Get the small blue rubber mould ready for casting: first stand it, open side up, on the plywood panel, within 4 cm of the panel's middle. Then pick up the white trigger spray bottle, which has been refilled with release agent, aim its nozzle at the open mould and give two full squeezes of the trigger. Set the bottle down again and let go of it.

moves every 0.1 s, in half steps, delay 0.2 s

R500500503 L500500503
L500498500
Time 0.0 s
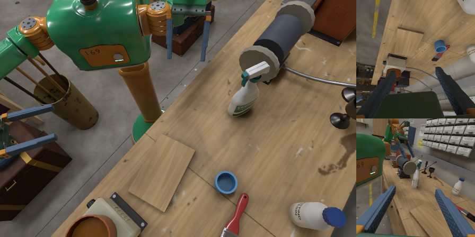C566 R418609302592515537538490408080e355605330 L499611346490573433599502488080e523604417

L502492493498500504500
L506484479496498514500e516500479
L512476461495496522500e526498463
L518472444496492529500e529492453
L526474424498488535500e531490441
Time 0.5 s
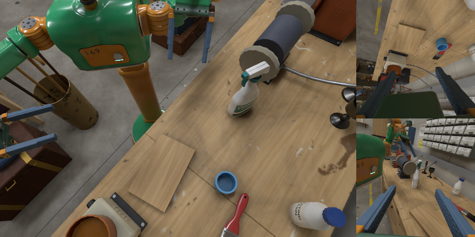C566 R418609302592514537538490408080e355605330 L500608343486571431599509489080e524603414

L532484407503484539500e534496428
L538502389509476539500e530492413
L541530376518470537500e524496406
L542560368525464531500e513500399
L539594367531460522500e502504392
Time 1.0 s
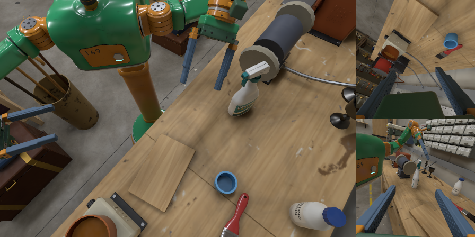C566 R418609302592515536538491408080e355605330 L509606317472568432590542505080e533601395

Re500500497 L534622377535458508500e491504394
L532638394536458494500e478506397
L532642417533460481500e470512403
Re503504497 L533632439527466470500e463512414
L536616455522472464500e459514422
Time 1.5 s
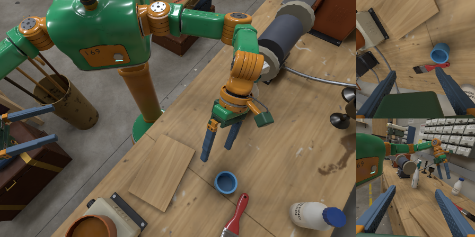C566 R418609302592515536538491408080e354606331 L518637284485585450577542549080e532602366

L536590468517478460500e458512433
L532568476510484461500e460512448
L526544481505490468500e465512461
L518526488503494475500e473506473
L513514494500496484500
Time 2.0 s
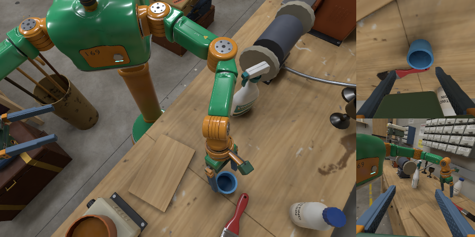C566 R418609302592515537538490408080e354606331 L527664274523591465573507568080e522605346

L506504498499498493500
hold
hold
hold
hold
L498498504
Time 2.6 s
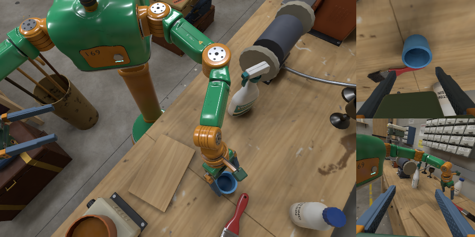C566 R418609302592515537538490408080e354606331 L530666272533588467572500570080e518606342

L498498507
hold
hold
hold
L501512504
L505526506
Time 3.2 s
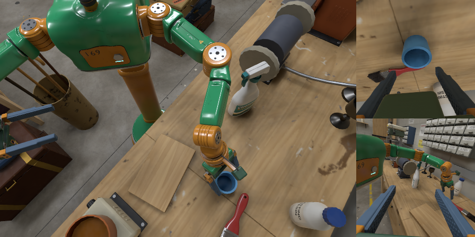C566 R418609302592515537538490408080e354606331 L530666272533588467572500570080e518606343

L507542505
L507552499
L507556496
L506552495
L505542496497500500500
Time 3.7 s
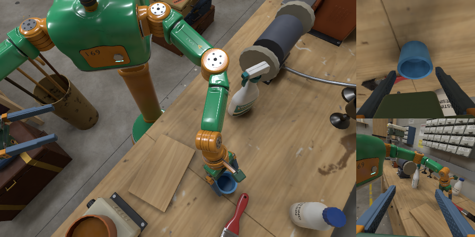C566 R418609302592515537538490408080e354606331 L531676272532589467572500569080e517610342

L504530499
L501514502
L498504504
L498500504
L500498503500500500483
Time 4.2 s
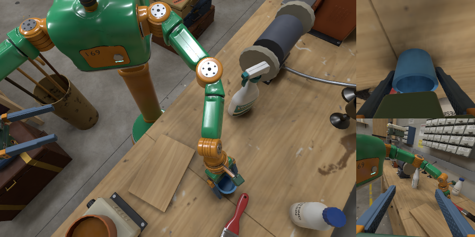C566 R418609302592515537538490408080e354606331 L532685271532588466572500569080e514616340

hold
hold
hold
hold
hold
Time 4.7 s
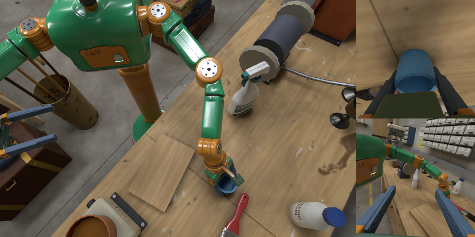C566 R418609302592514537538490408080e354606331 L532685271532588466572500569064e514616340

L498486504
L498468504
L491442505500504500500
L476428509500510500500
L449442513500520500500
L421466518500530500500
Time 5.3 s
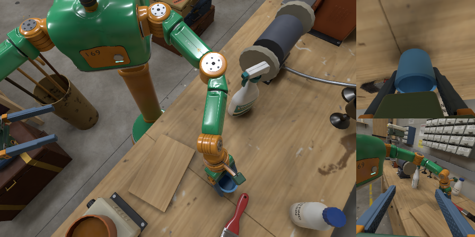C566 R418609302592514537538491408080e354606331 L531676271532588465574500568064e516612341

L407486519500536497500
L404494519500538497500
L403500517501536502500
L402502519501538502500e491494489
Re502492496 L401500521501538502500
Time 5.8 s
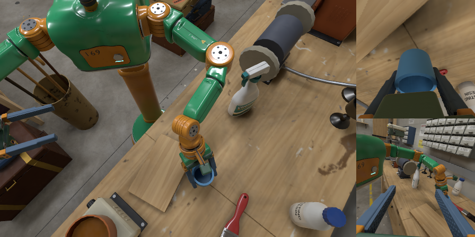C566 R418609302592514537538491408080e354606331 L509670275521588457590499544064e521608345

L401500521501538502500
L404506522501536502500
L410516519500534500500
L436536514500526500500
L465550508501514502500
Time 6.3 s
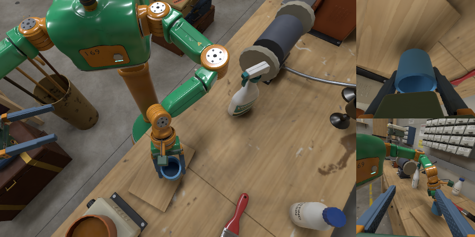C566 R418609302592514537538490408080e354605331 L482671280506588453599499511064e517607342

L485546504
L497532503
L501514504
L501504504
L499502506500502500500
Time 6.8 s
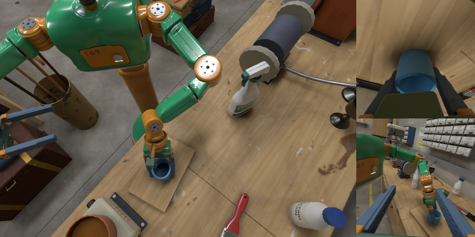C566 R418609302592515537538491408080e354605331 L475681281501588453600500502064e513613339

hold
L501502504500500500500
L501502504500500500516
hold
L500498503
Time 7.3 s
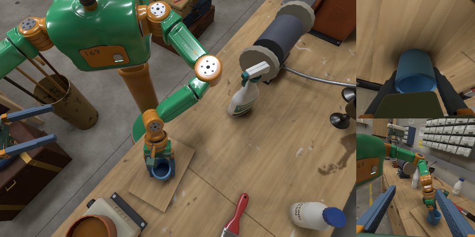C566 R418609302592514537538490408080e354605331 L475681281501588453600500501064e514613339

L501484502
L500466503
L498440504
L497418503497500500500
L485414497488502502500
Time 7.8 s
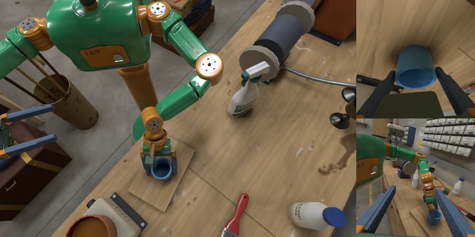C566 R418609302592514537538490408080e354605331 L475676282501588453600500501080e514611340

L474424493482504500500
L475450492482504500500
L481472492486504501500
L492488496
hold
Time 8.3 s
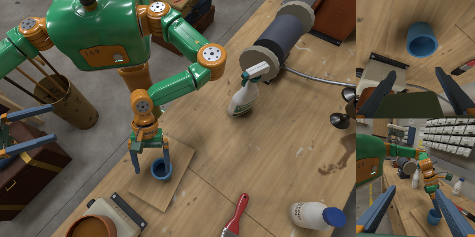C566 R418609302592514537538490408080e354605331 L470657280499582442600500499080e515604340

L501500502
hold
hold
L498500504
L495502507501502502500
L489502509504506502500
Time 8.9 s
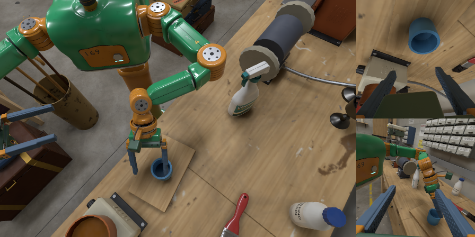C566 R418609302592514537538490408080e354605331 L469657279498581441600501498080e515604339

L485502513507508505500
L479502515508512506500e500510497
L471504518510514510500e500516500
L467502522512518511500e496520498
L461498525514522514500e496524498
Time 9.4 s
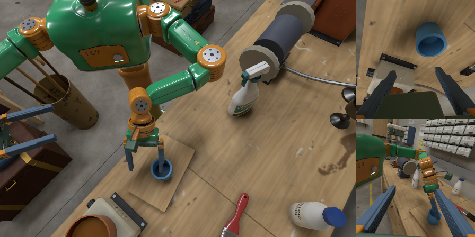C566 R418609302592515537538490408080e354605331 L465657282491584446599505491080e515605339

L456496528514524517500e497524500
L450490531512528521500e498524501
L447480533510532525500e501526504
L445472534508534529500e498532504
L445462534508536535500e501532507
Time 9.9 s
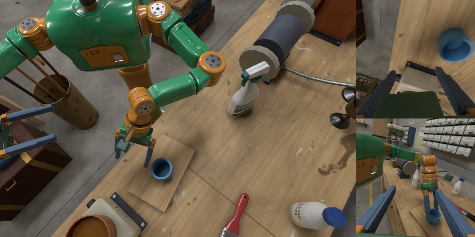C566 R418609302592514537538490408080e354605331 L453656288467586461593522471080e514610340

L448450535502538540500e499532508
L454436532496538545500e499538511
L464422529489536550500e500538513
L476406525482534556500e501538517
L494392518474530563500e501540520
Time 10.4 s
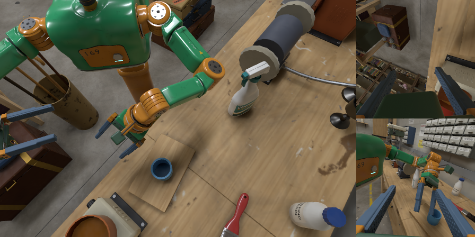C566 R418609302592514537538490408080e354605331 L439642297429568481565551443080e514619342

L516384513466522566500e499542524
L542376510459514570500e499542527
L569370505450504572500
L599366504443490573500
L631360509434476574500e499536534
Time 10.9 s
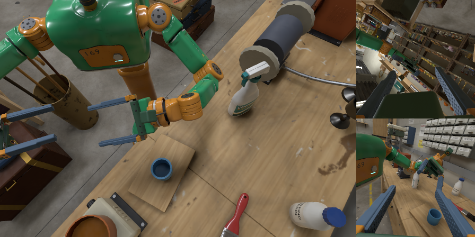C566 R418609302592514537538490408080e354605331 L443611300402511486517553417080e515630348

L660364522429464571500e501530533
L686368541426452571500e498528533
L706376569423442571500e497524531
L719394603424434568500e496522529
L719414641421426567500e492520522
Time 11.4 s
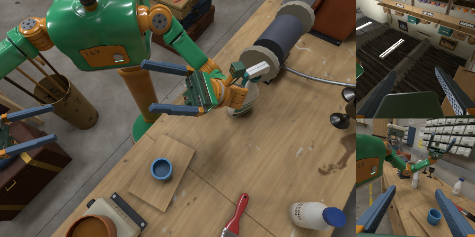C566 R418609302592514537538490408080e354605331 L486573305426438476528503404080e517639359

L706432691410418566500e485518507
L664462748389414563500e473512473
L604508782370412560500e460498432
L541560756369422555500
L499600700379434555500
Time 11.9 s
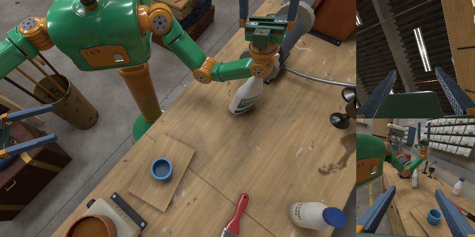C566 R418609302592515537538490408080e354605331 L538554355480404519591475466080e515643363

L477626648388444558500
L467642608393454565500
L463648569398466565500
L461644537402476560500
L457636514404484547500
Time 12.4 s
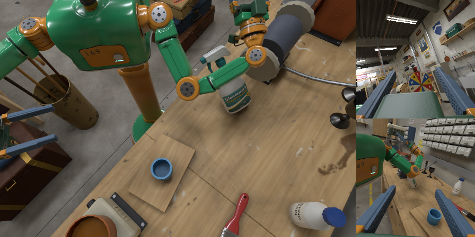C566 R418609302592515537538491408080e354605330 L537583401488458590591531527080e501632339

L456624497403488527500e480386470
L455616483401484509500
L454604466404476496500
L454598447400468492500
L460584426401464490500
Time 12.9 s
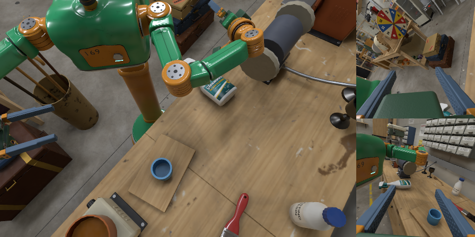C566 R418609302592514537538491408080e354605331 L526619403477540589574566489080e494605329

L468564407403464492500e522412539
L478540394406466492500e520424543
L488520388408470492500
L498498390412472494500
L506478400418474495500
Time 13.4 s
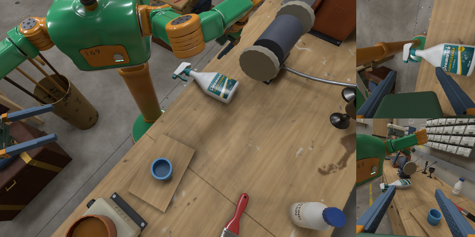C566 R418609302592514537538490408080e354605330 L517638379466593513587536466080e499579337

L512462407422474494500
L517450419427476493500
L520442432432478493500
L522438445437480495500
L523438458444480494500
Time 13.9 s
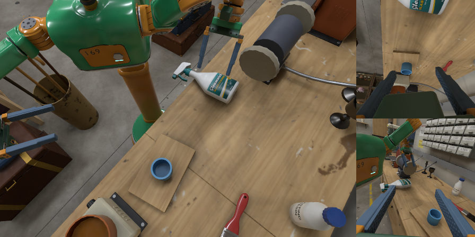C566 R418609302592514537538490408080e354605330 L520631353479576439596505473080e503564353

L522440469449482495500
L520442481454484494500
L518446488458484496500
L518452493465486495500
L514460499472490497500
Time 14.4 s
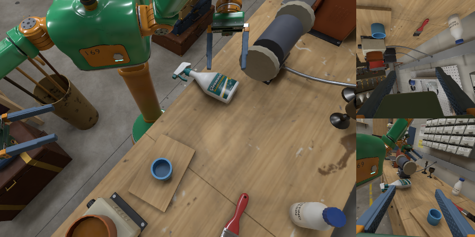C566 R418609302592514537538491408080e355605330 L526615342495538408599490491080e505559366

L511466501476492499500
L510474502480492498500
L507482502486494499500
L503490503492496499500
L500496503
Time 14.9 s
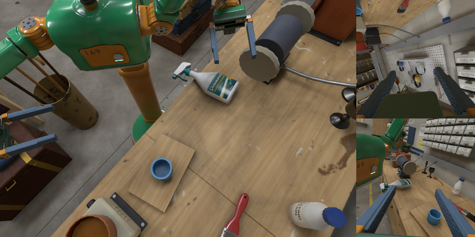C566 R418609302592515537538490408080e355605330 L530605341505515401599487503080e507558374

hold
hold
L496510511505500506500
L492520519507500512500
L490530526510500518500
L488540533515502524500
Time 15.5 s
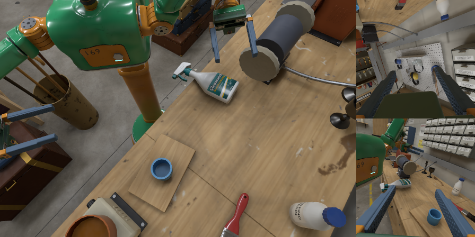C566 R418609302592515537538491408080e355605330 L530605341506515401599489504080e507558375

L486548540518502529500
L486552543518500532500
L484554544519500533500
L481554544519502533500
L480554545519502533500
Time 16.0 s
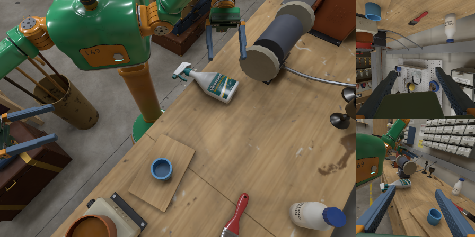C566 R418609302592515537538490408080e355605330 L526616351501528404599512504080e514562377

L481552544519502533500
L483554545521502532500
L483554545521500532500
L480552545519500533500
L480552545519502533500
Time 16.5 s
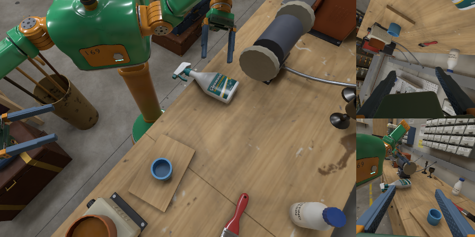C566 R418609302592515537538490408080e355605330 L521630363489543410591541508080e523570380

L480552545519502533500
L480552545521500532500
L479550543520500530500e522552505
L480550545520502530500e521558506
L480552545519502533500e516556510
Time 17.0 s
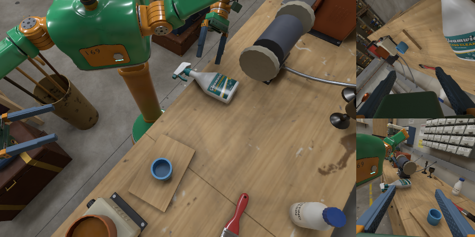C566 R418609302592515537538490408080e355605330 L516644375473552419573566518080e530582384

L481552546519500533489e513558515
L485556548520500530500
L489560553520502530485
L493560552518502529500
L498558548516500526495
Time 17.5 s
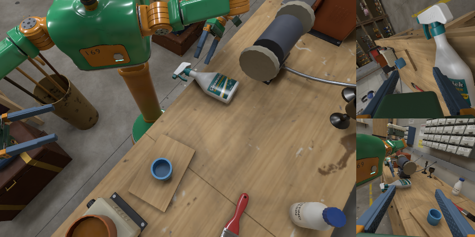C566 R418609302592515537538490408080e355605330 L511658388456554429550581531069e534599388

L500544538512500518500
L500530526509500511500
L500516513507500505500
hold
hold
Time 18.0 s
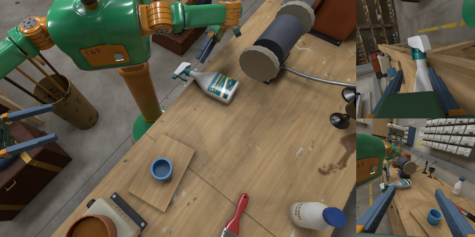C566 R418609302592515537538490408080e355605330 L510671399443551436531586541050e532614396

hold
L489508499502496496500
L476518496505492496500
L468524493506490495500
L464526488506492495500
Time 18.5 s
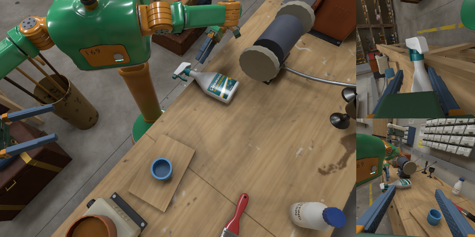C566 R418609302592515537538491408080e355605330 L509673399445553436532585543050e532614396

L468526483505494496500
L474524478
L478524477
L480524475
L482520478
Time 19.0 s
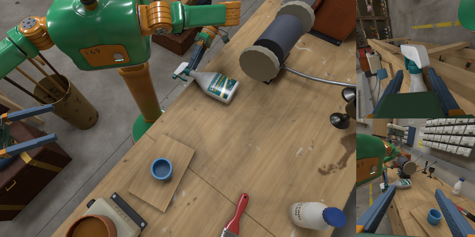C566 R418609302592515537538490408080e355605330 L501679395451557435531582548050e533614394

L485516481
L491510492
hold
hold
L498500501500500500460
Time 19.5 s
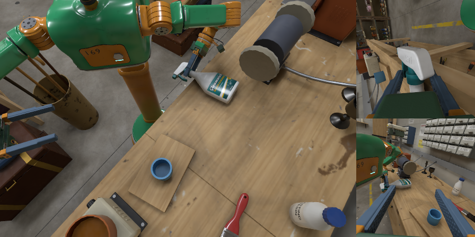C566 R418609302592515537538491408080e355605330 L497684389450557435532582548050e533614393

L498500501500500500460
L498498501500500500462
hold
hold
hold
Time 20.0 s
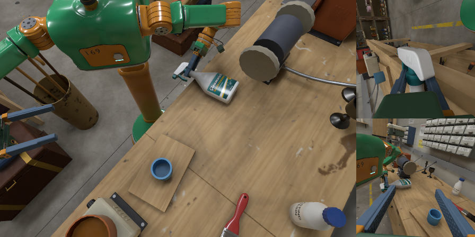C566 R418609302592515537538491408080e355605330 L496684389450557435531582548033e533614393

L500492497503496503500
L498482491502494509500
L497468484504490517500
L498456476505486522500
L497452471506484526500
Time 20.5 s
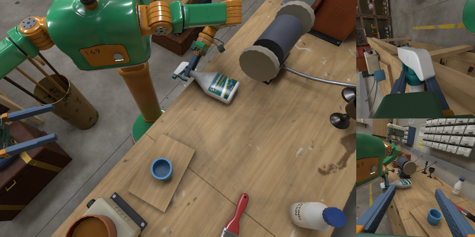C566 R418609302592515537538490408080e355605330 L496682388449556435526582551033e533612392

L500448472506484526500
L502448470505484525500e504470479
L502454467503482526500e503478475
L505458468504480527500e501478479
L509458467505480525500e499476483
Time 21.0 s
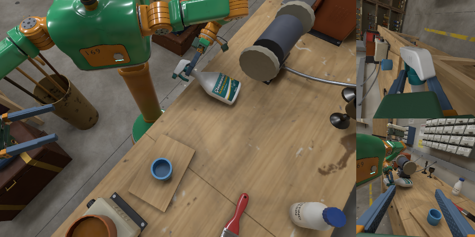C566 R418609302592515537538491408080e355605330 L497669379448550431498580560039e535602388

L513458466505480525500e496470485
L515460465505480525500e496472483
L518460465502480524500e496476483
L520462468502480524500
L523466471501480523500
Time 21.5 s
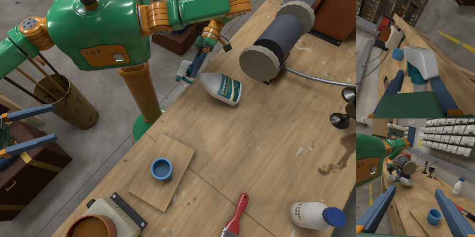C566 R418609302592515537538490408080e355605330 L500658369451543424469573561049e534594382

L526466471499478524500
L530466473499478524500
L531468475498478523500
L531470477496478521500
L533472481496478521500
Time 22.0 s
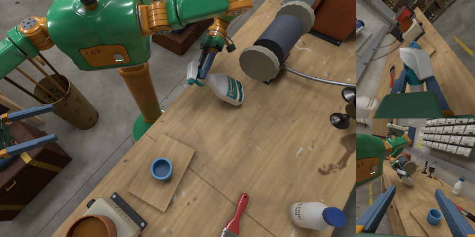C566 R418609302592515537538491408080e355605330 L508649360459535415441561553032e533589379

L534472485494478521500
L537474488494478521500
L539478491492478519500
L541478493492476519500
L538478492492476519500
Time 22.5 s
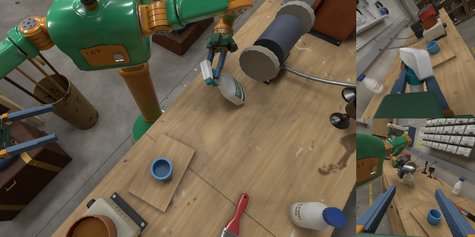C566 R418609302592515537538491408080e354605330 L519642354472525407420547537032e532588378

L534476488492478522500
L511472473492488522500
L487466456491496523500
L467464447491504520500
L453466446491510518500
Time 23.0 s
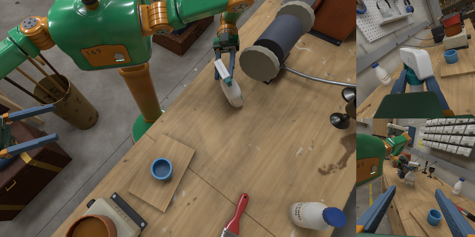C566 R419609302592515537538491408080e355605330 L526637348484515402406529519032e532586379

L445472452491514518500
L440478461492516519500
L436488472494516521500
L439496483494516521500
L452498492494514515500
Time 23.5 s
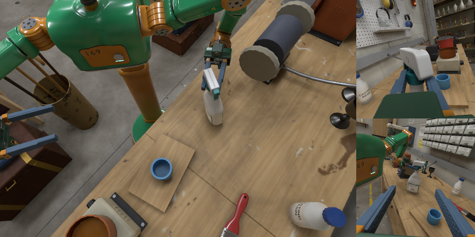C566 R418609302592515537538491408080e354605331 L513630334473502404404510527032e529581375

L466498497498510510500
L482498500
hold
hold
hold
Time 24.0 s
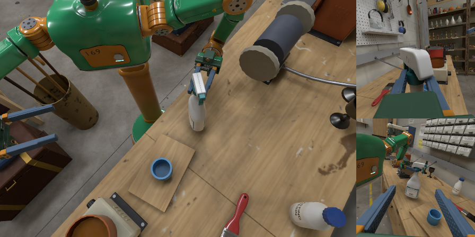C566 R418609302592515537538491408080e354605331 L504630331466495406406499535032e530584376

hold
L495496504
L494498502
hold
hold
hold
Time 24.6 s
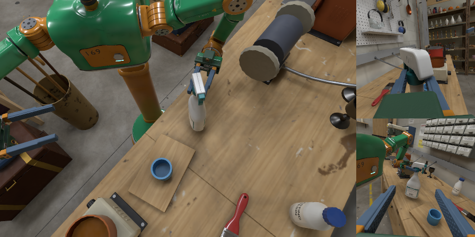C566 R418609302592515537538491408080e354605331 L504630331465495406406500535032e530584376

L497506503
L497516503
L497516503
L498512504
L498508504
hold
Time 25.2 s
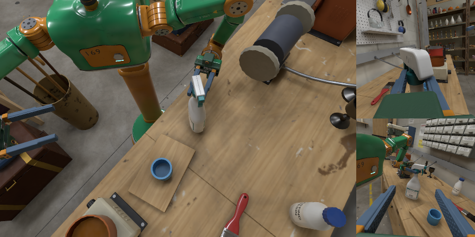C566 R418609302592515537538491408080e354605331 L504633331465495406406500535032e532587377

hold
hold
hold
L497502503
L497506503
L497496503
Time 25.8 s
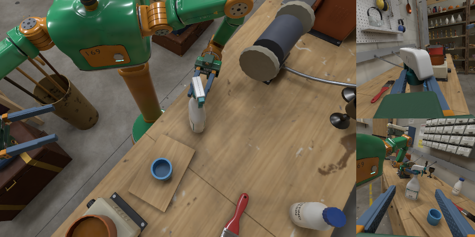C566 R418609302592515537538491408080e354605331 L504635332465495406406500535032e532588378

hold
hold
hold
hold
hold
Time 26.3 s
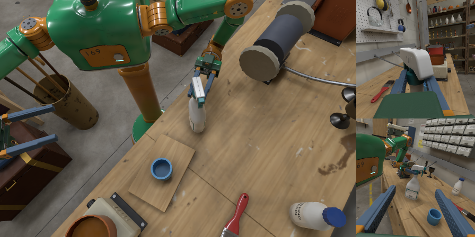C566 R419609302592515537538491408080e354605330 L504635331465496406406500535032e532588378

R510504510 L497500503
R530512514500502497500 L496504501500500500516
R555522522502504496500
R575530529502506496500 L500502503500500500505
R588534534502508496500 L506502516
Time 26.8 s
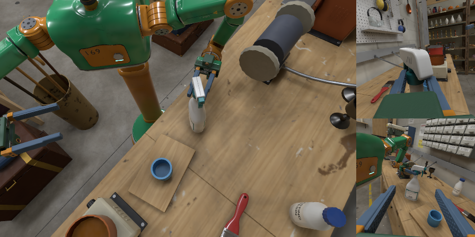C566 R422610303592514536538490408080e354606331 L504635332465495406406500535045e532589378

R593534535503508495500 L511504532
R594534536503508495500 L518504550502496499500
R596536538502510496500e523524487 L524504561504492499505
R593536538502510496500e532524482 L533498559510486497500
R592536536502508496500e542532479 L543486553515482496508
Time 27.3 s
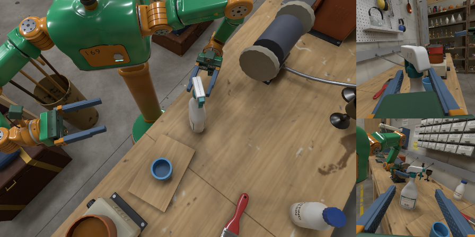C566 R446619312595509531532491406080e355613331 L506636338466496406406500534050e533590379

R590536535502508496500e549534478 L559462537517482496500
R592534533503508495500e556534480 L575440522517482496508
R587532530502508496500 L578430516516482497500
R582528528502508496500 L578428516516482497507
R579522523502508496500 L577430515516482497500
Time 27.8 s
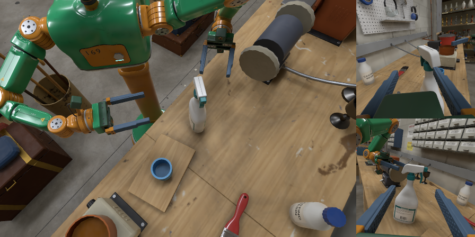C566 R472629321597504525525492403080e367621325 L521629349481512403402499519071e529580379

R575516519502506499500 L570436513514482499500
R560512513502504499500 L552450509512486498500
R538508508 L533466506506490498500
R517504504 L515482503
R503500503500502500500
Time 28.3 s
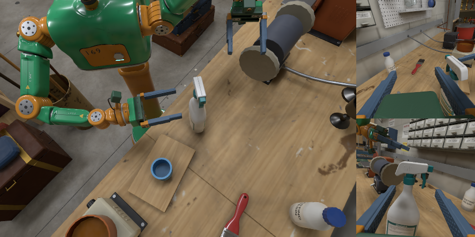C566 R494634327598500520520493402080e385630324 L541613353496529404400499504078e518565379

hold
hold
hold
hold
L500500503
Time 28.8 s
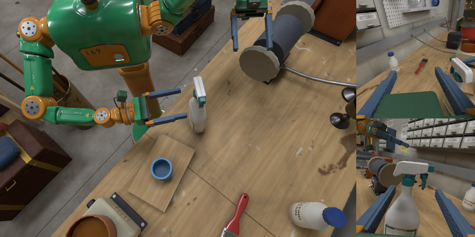C566 R496635327598500519519493402080e387630324 L544611353499529404400500501078e517564379

R497500503
hold
hold
R509498508497500500500
R526498513494502499500
R542500517494502499500
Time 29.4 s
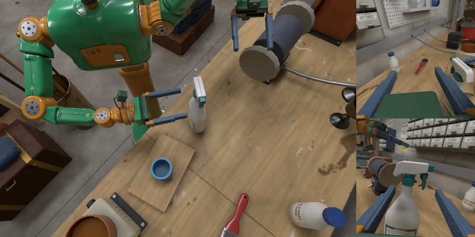C566 R496635327598500519519493402080e387630324 L544611353499529404400500501078e517564379

R552500519494502499500
R555498517
R550496513499502498497
R539494510 L496498501
R526494507500500500497
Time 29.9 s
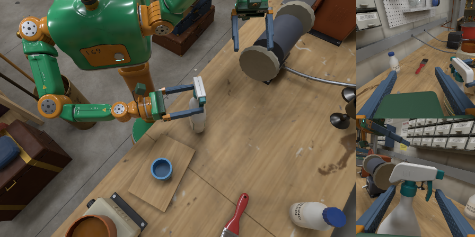C566 R510635331598500518518489402080e398631325 L544611353499529404400500501078e517564379

R511496504
hold
hold
R497498503500500500497
hold
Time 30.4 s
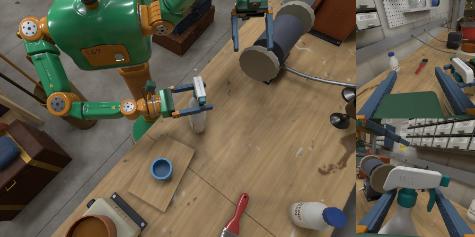C566 R515634332598500517517489402074e405630327 L544611353499529404400500501078e517564379

R497500503500500500497
hold
R497498503500500500497
hold
R497498503499500498497
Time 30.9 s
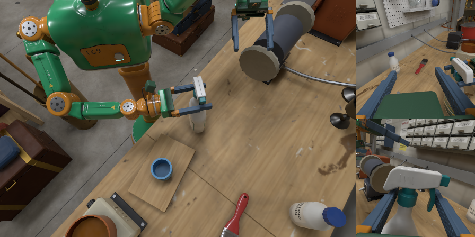C566 R515634332598500517517489402065e405630326 L544611353499529404400500501078e517564379

hold
R497500503500500500497
hold
R497500503497500500497
hold
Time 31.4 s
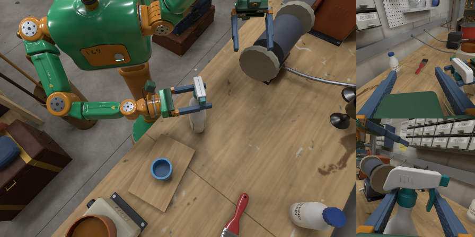C566 R515634332598500517517489402064e405630327 L544611353499529404400500501078e517564379

hold
R498484501503502500500
R497468503507504499500
R492458506513510497500
R485460510523514497497
R478480518527514496500
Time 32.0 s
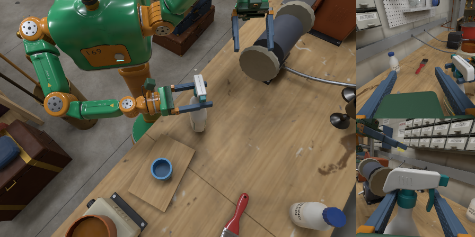C566 R515630332599500515515493401063e404628325 L545611353499529404400500501078e517564379

R475498520529516497500
R475506520529516497497
R477512519530516496500
R478514521530516496497
R477512522532516497500e495552541
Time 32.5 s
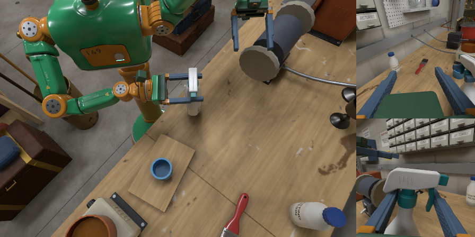C566 R510628336600495498499519402062e400632326 L544610353499529404400500501078e517564379

R475512520532516497497
R475514520532516497500
R475512520532514497497
R477512519529514497500
R483508514522512498497
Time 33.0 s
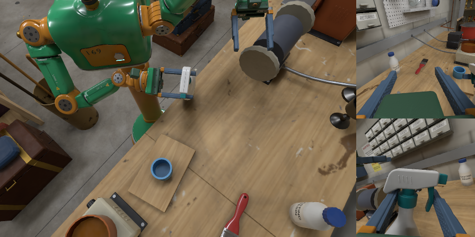C566 R504633341598496481485545412060e397647338 L544611353499529404400500501078e517564379

R488504510517508499500
R492502506512502498497
hold
R497498503504500499497
hold
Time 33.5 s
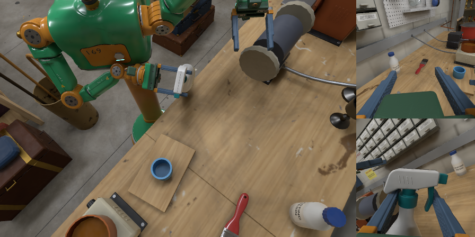C566 R501635343596498473479557420059e396653347 L544611353499529404400500501078e517564379

R497496503506500498497
hold
hold
hold
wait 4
R495498504504500499490
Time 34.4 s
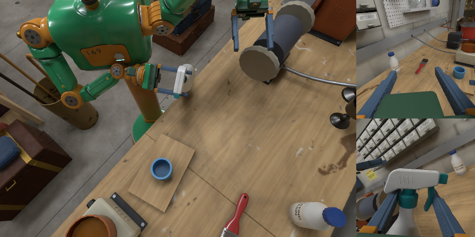C566 R501635343596498473479557421058e396653347 L544611353499529404400500501078e517564379

R495498504506500498490
R496496501504500499490
R497496500504500499490
R497496503504500499490
R497498503
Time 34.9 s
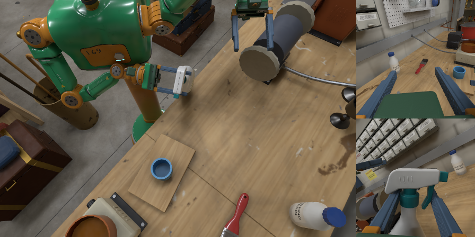C566 R501635343596498473479558421054e396653347 L544611353499529404400500501078e517564379

hold
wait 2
R497494503500500500509
R497490503494500502500
R497484503485500504509
R497480503479500506500
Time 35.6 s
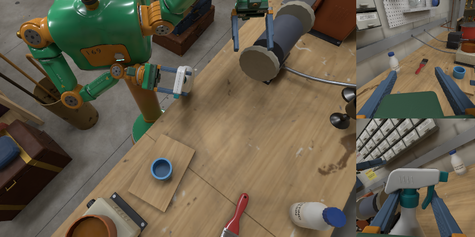C566 R501635343596498473478557421056e396653347 L544611353499529404400500501078e517564379

R497478503477500506509
R497480503477500506500
R497484503483500504509
R497488503490500500500
R497492503497500500509
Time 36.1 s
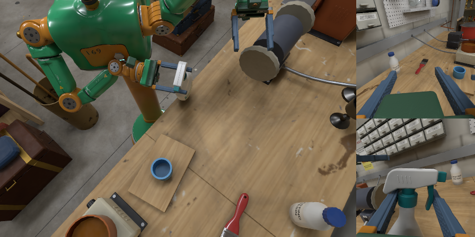C566 R501631343596499473475536410060e398648340 L544611353499529404400500501078e517564379

hold
R497496503503500500509
hold
R497498503502500499509
hold
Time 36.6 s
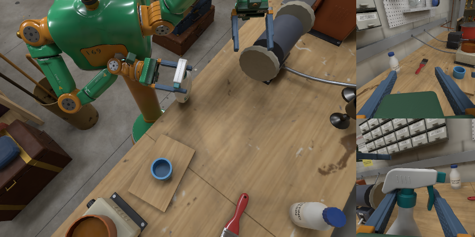C566 R501629343596499473475531408063e399647339 L544611353499529404400500501078e517564379

hold
R496496501503500500507
R496496501504500499500
R497498503507500496500
R497502503512500495500
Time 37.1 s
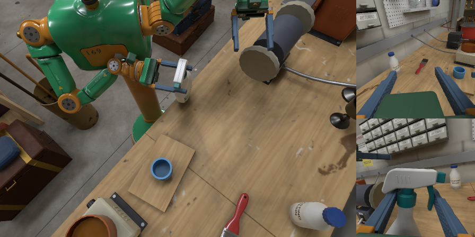C566 R501630343596499473475530408063e399647339 L544611353499529404400500501078e517564379

R497506503522500495500
R497508503528500493507
R496510501532500492500
R496510501534500491507
R496510501534500491500
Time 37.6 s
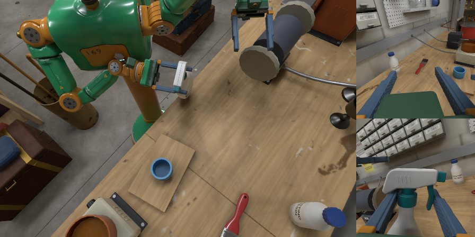C566 R501631343596498473476544413061e398650342 L544611353499529404400500501078e517564379

R497510500532500492507
R497508503523500494500
R497504503516500494507
hold
R497496503507500499500
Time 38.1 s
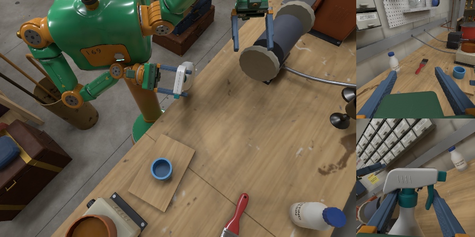C566 R501635343596498472480566427059e396653348 L544611353499529404400500501078e517564379

R497496503
R497496503504500499507
R496498501504500499490
hold
R497496503504500499490
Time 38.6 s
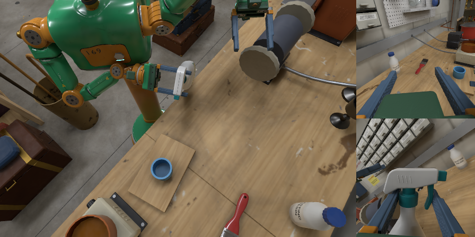C566 R501635343596499472481568429058e396654349 L544611353499529404400500501078e517564379

R497496503504500499490
R497496503504500499490
hold
hold
R500494500500500500500
R503492497493500501500
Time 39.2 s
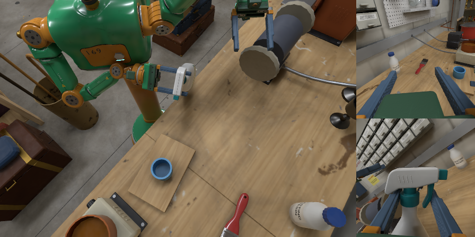C566 R501635343596499472480568429053e396654348 L544611353499529404400500501078e517564379

R505486493485500504500
R507480489479500506500
R511476488474500506500
R511476488469500507500
R511480488471498508500
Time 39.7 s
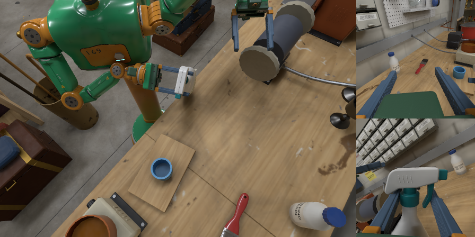C566 R503633341596500473478557421053e398650344 L544611353499529404400500501078e517564379

R513482487471494506500
R515488487472488500500
R515496487473484496500
R515504487475480495500
R514508489476480496500
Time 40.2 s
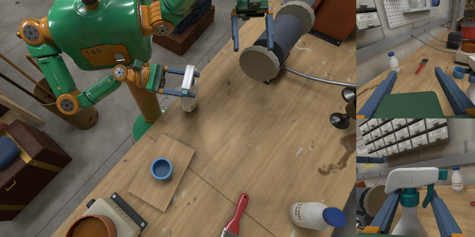C566 R507628337597497478479529406053e401642335 L544611353499529404400500501078e517564379

R509512492483484498500
R505518496489490499500
R500520500494494499500
R497518503
R495510504
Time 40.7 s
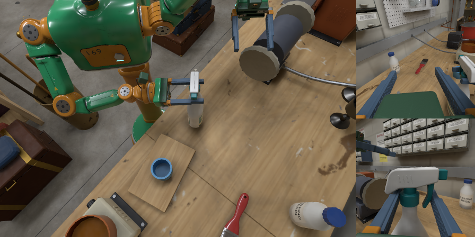C566 R512632334599490495496510401053e401642334 L544611353499529404400500501078e517564379

hold
hold
hold
R497512497497502505514
R496516495495502507525
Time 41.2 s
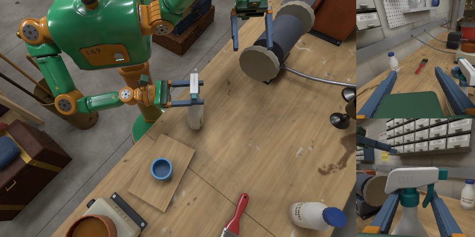C566 R512634334599490496497508400053e401643335 L544610353499529404400500501078e517564379

R496520493495502507500
R496514495495502507500
R486508499495502507500
R471502503
R454500507498500504500
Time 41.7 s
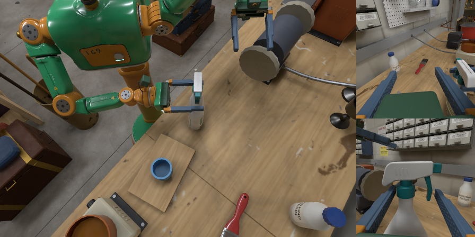C566 R512636333600495495495504400078e400641333 L544611353499529404400500501078e517564379

R443498506497500505500
R436496504497500505500
R434494505497500503500
R433486506498500501500
R435478506
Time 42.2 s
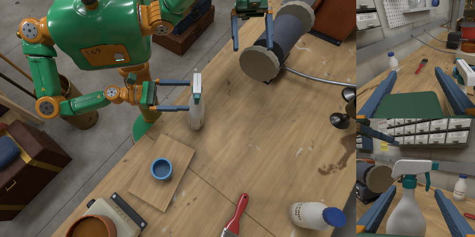C566 R499636334600499494494501400078e389637328 L544610353499529404400500501078e517564379

R450478505
R467486504
R484492503
R494498502
hold
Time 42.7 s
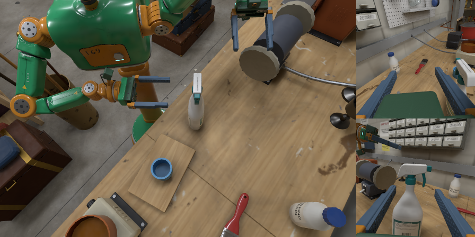C566 R485632335600500494494500400078e375632328 L544610353499529404400500501078e517564379

hold
hold
hold
hold
hold
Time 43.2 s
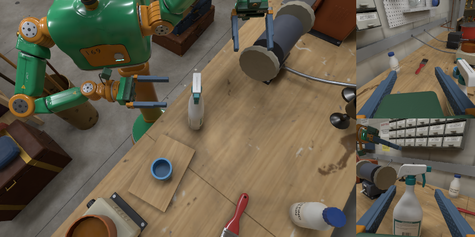C566 R484632335600500494494500400078e374632328 L544611353499529404400500501078e517564379

hold
hold
hold
hold
hold
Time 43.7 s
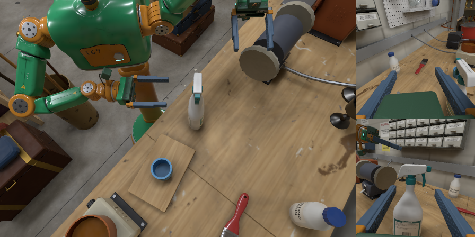C566 R484632335600500494494500400078e374632328 L544611353499529404400500501078e517564379

hold
hold
hold
hold
hold
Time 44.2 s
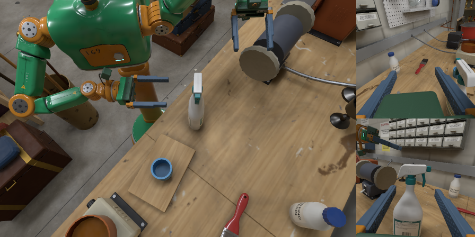C566 R484632335600500494494500400078e374632328 L544611353499529404400500501078e517564379

hold
hold
hold
hold
hold
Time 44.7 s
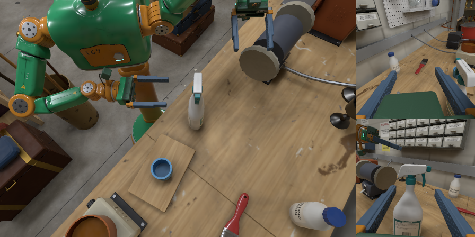C566 R484632335600500494494500400078e374632328 L544611353499529404400500501078e517564379

done
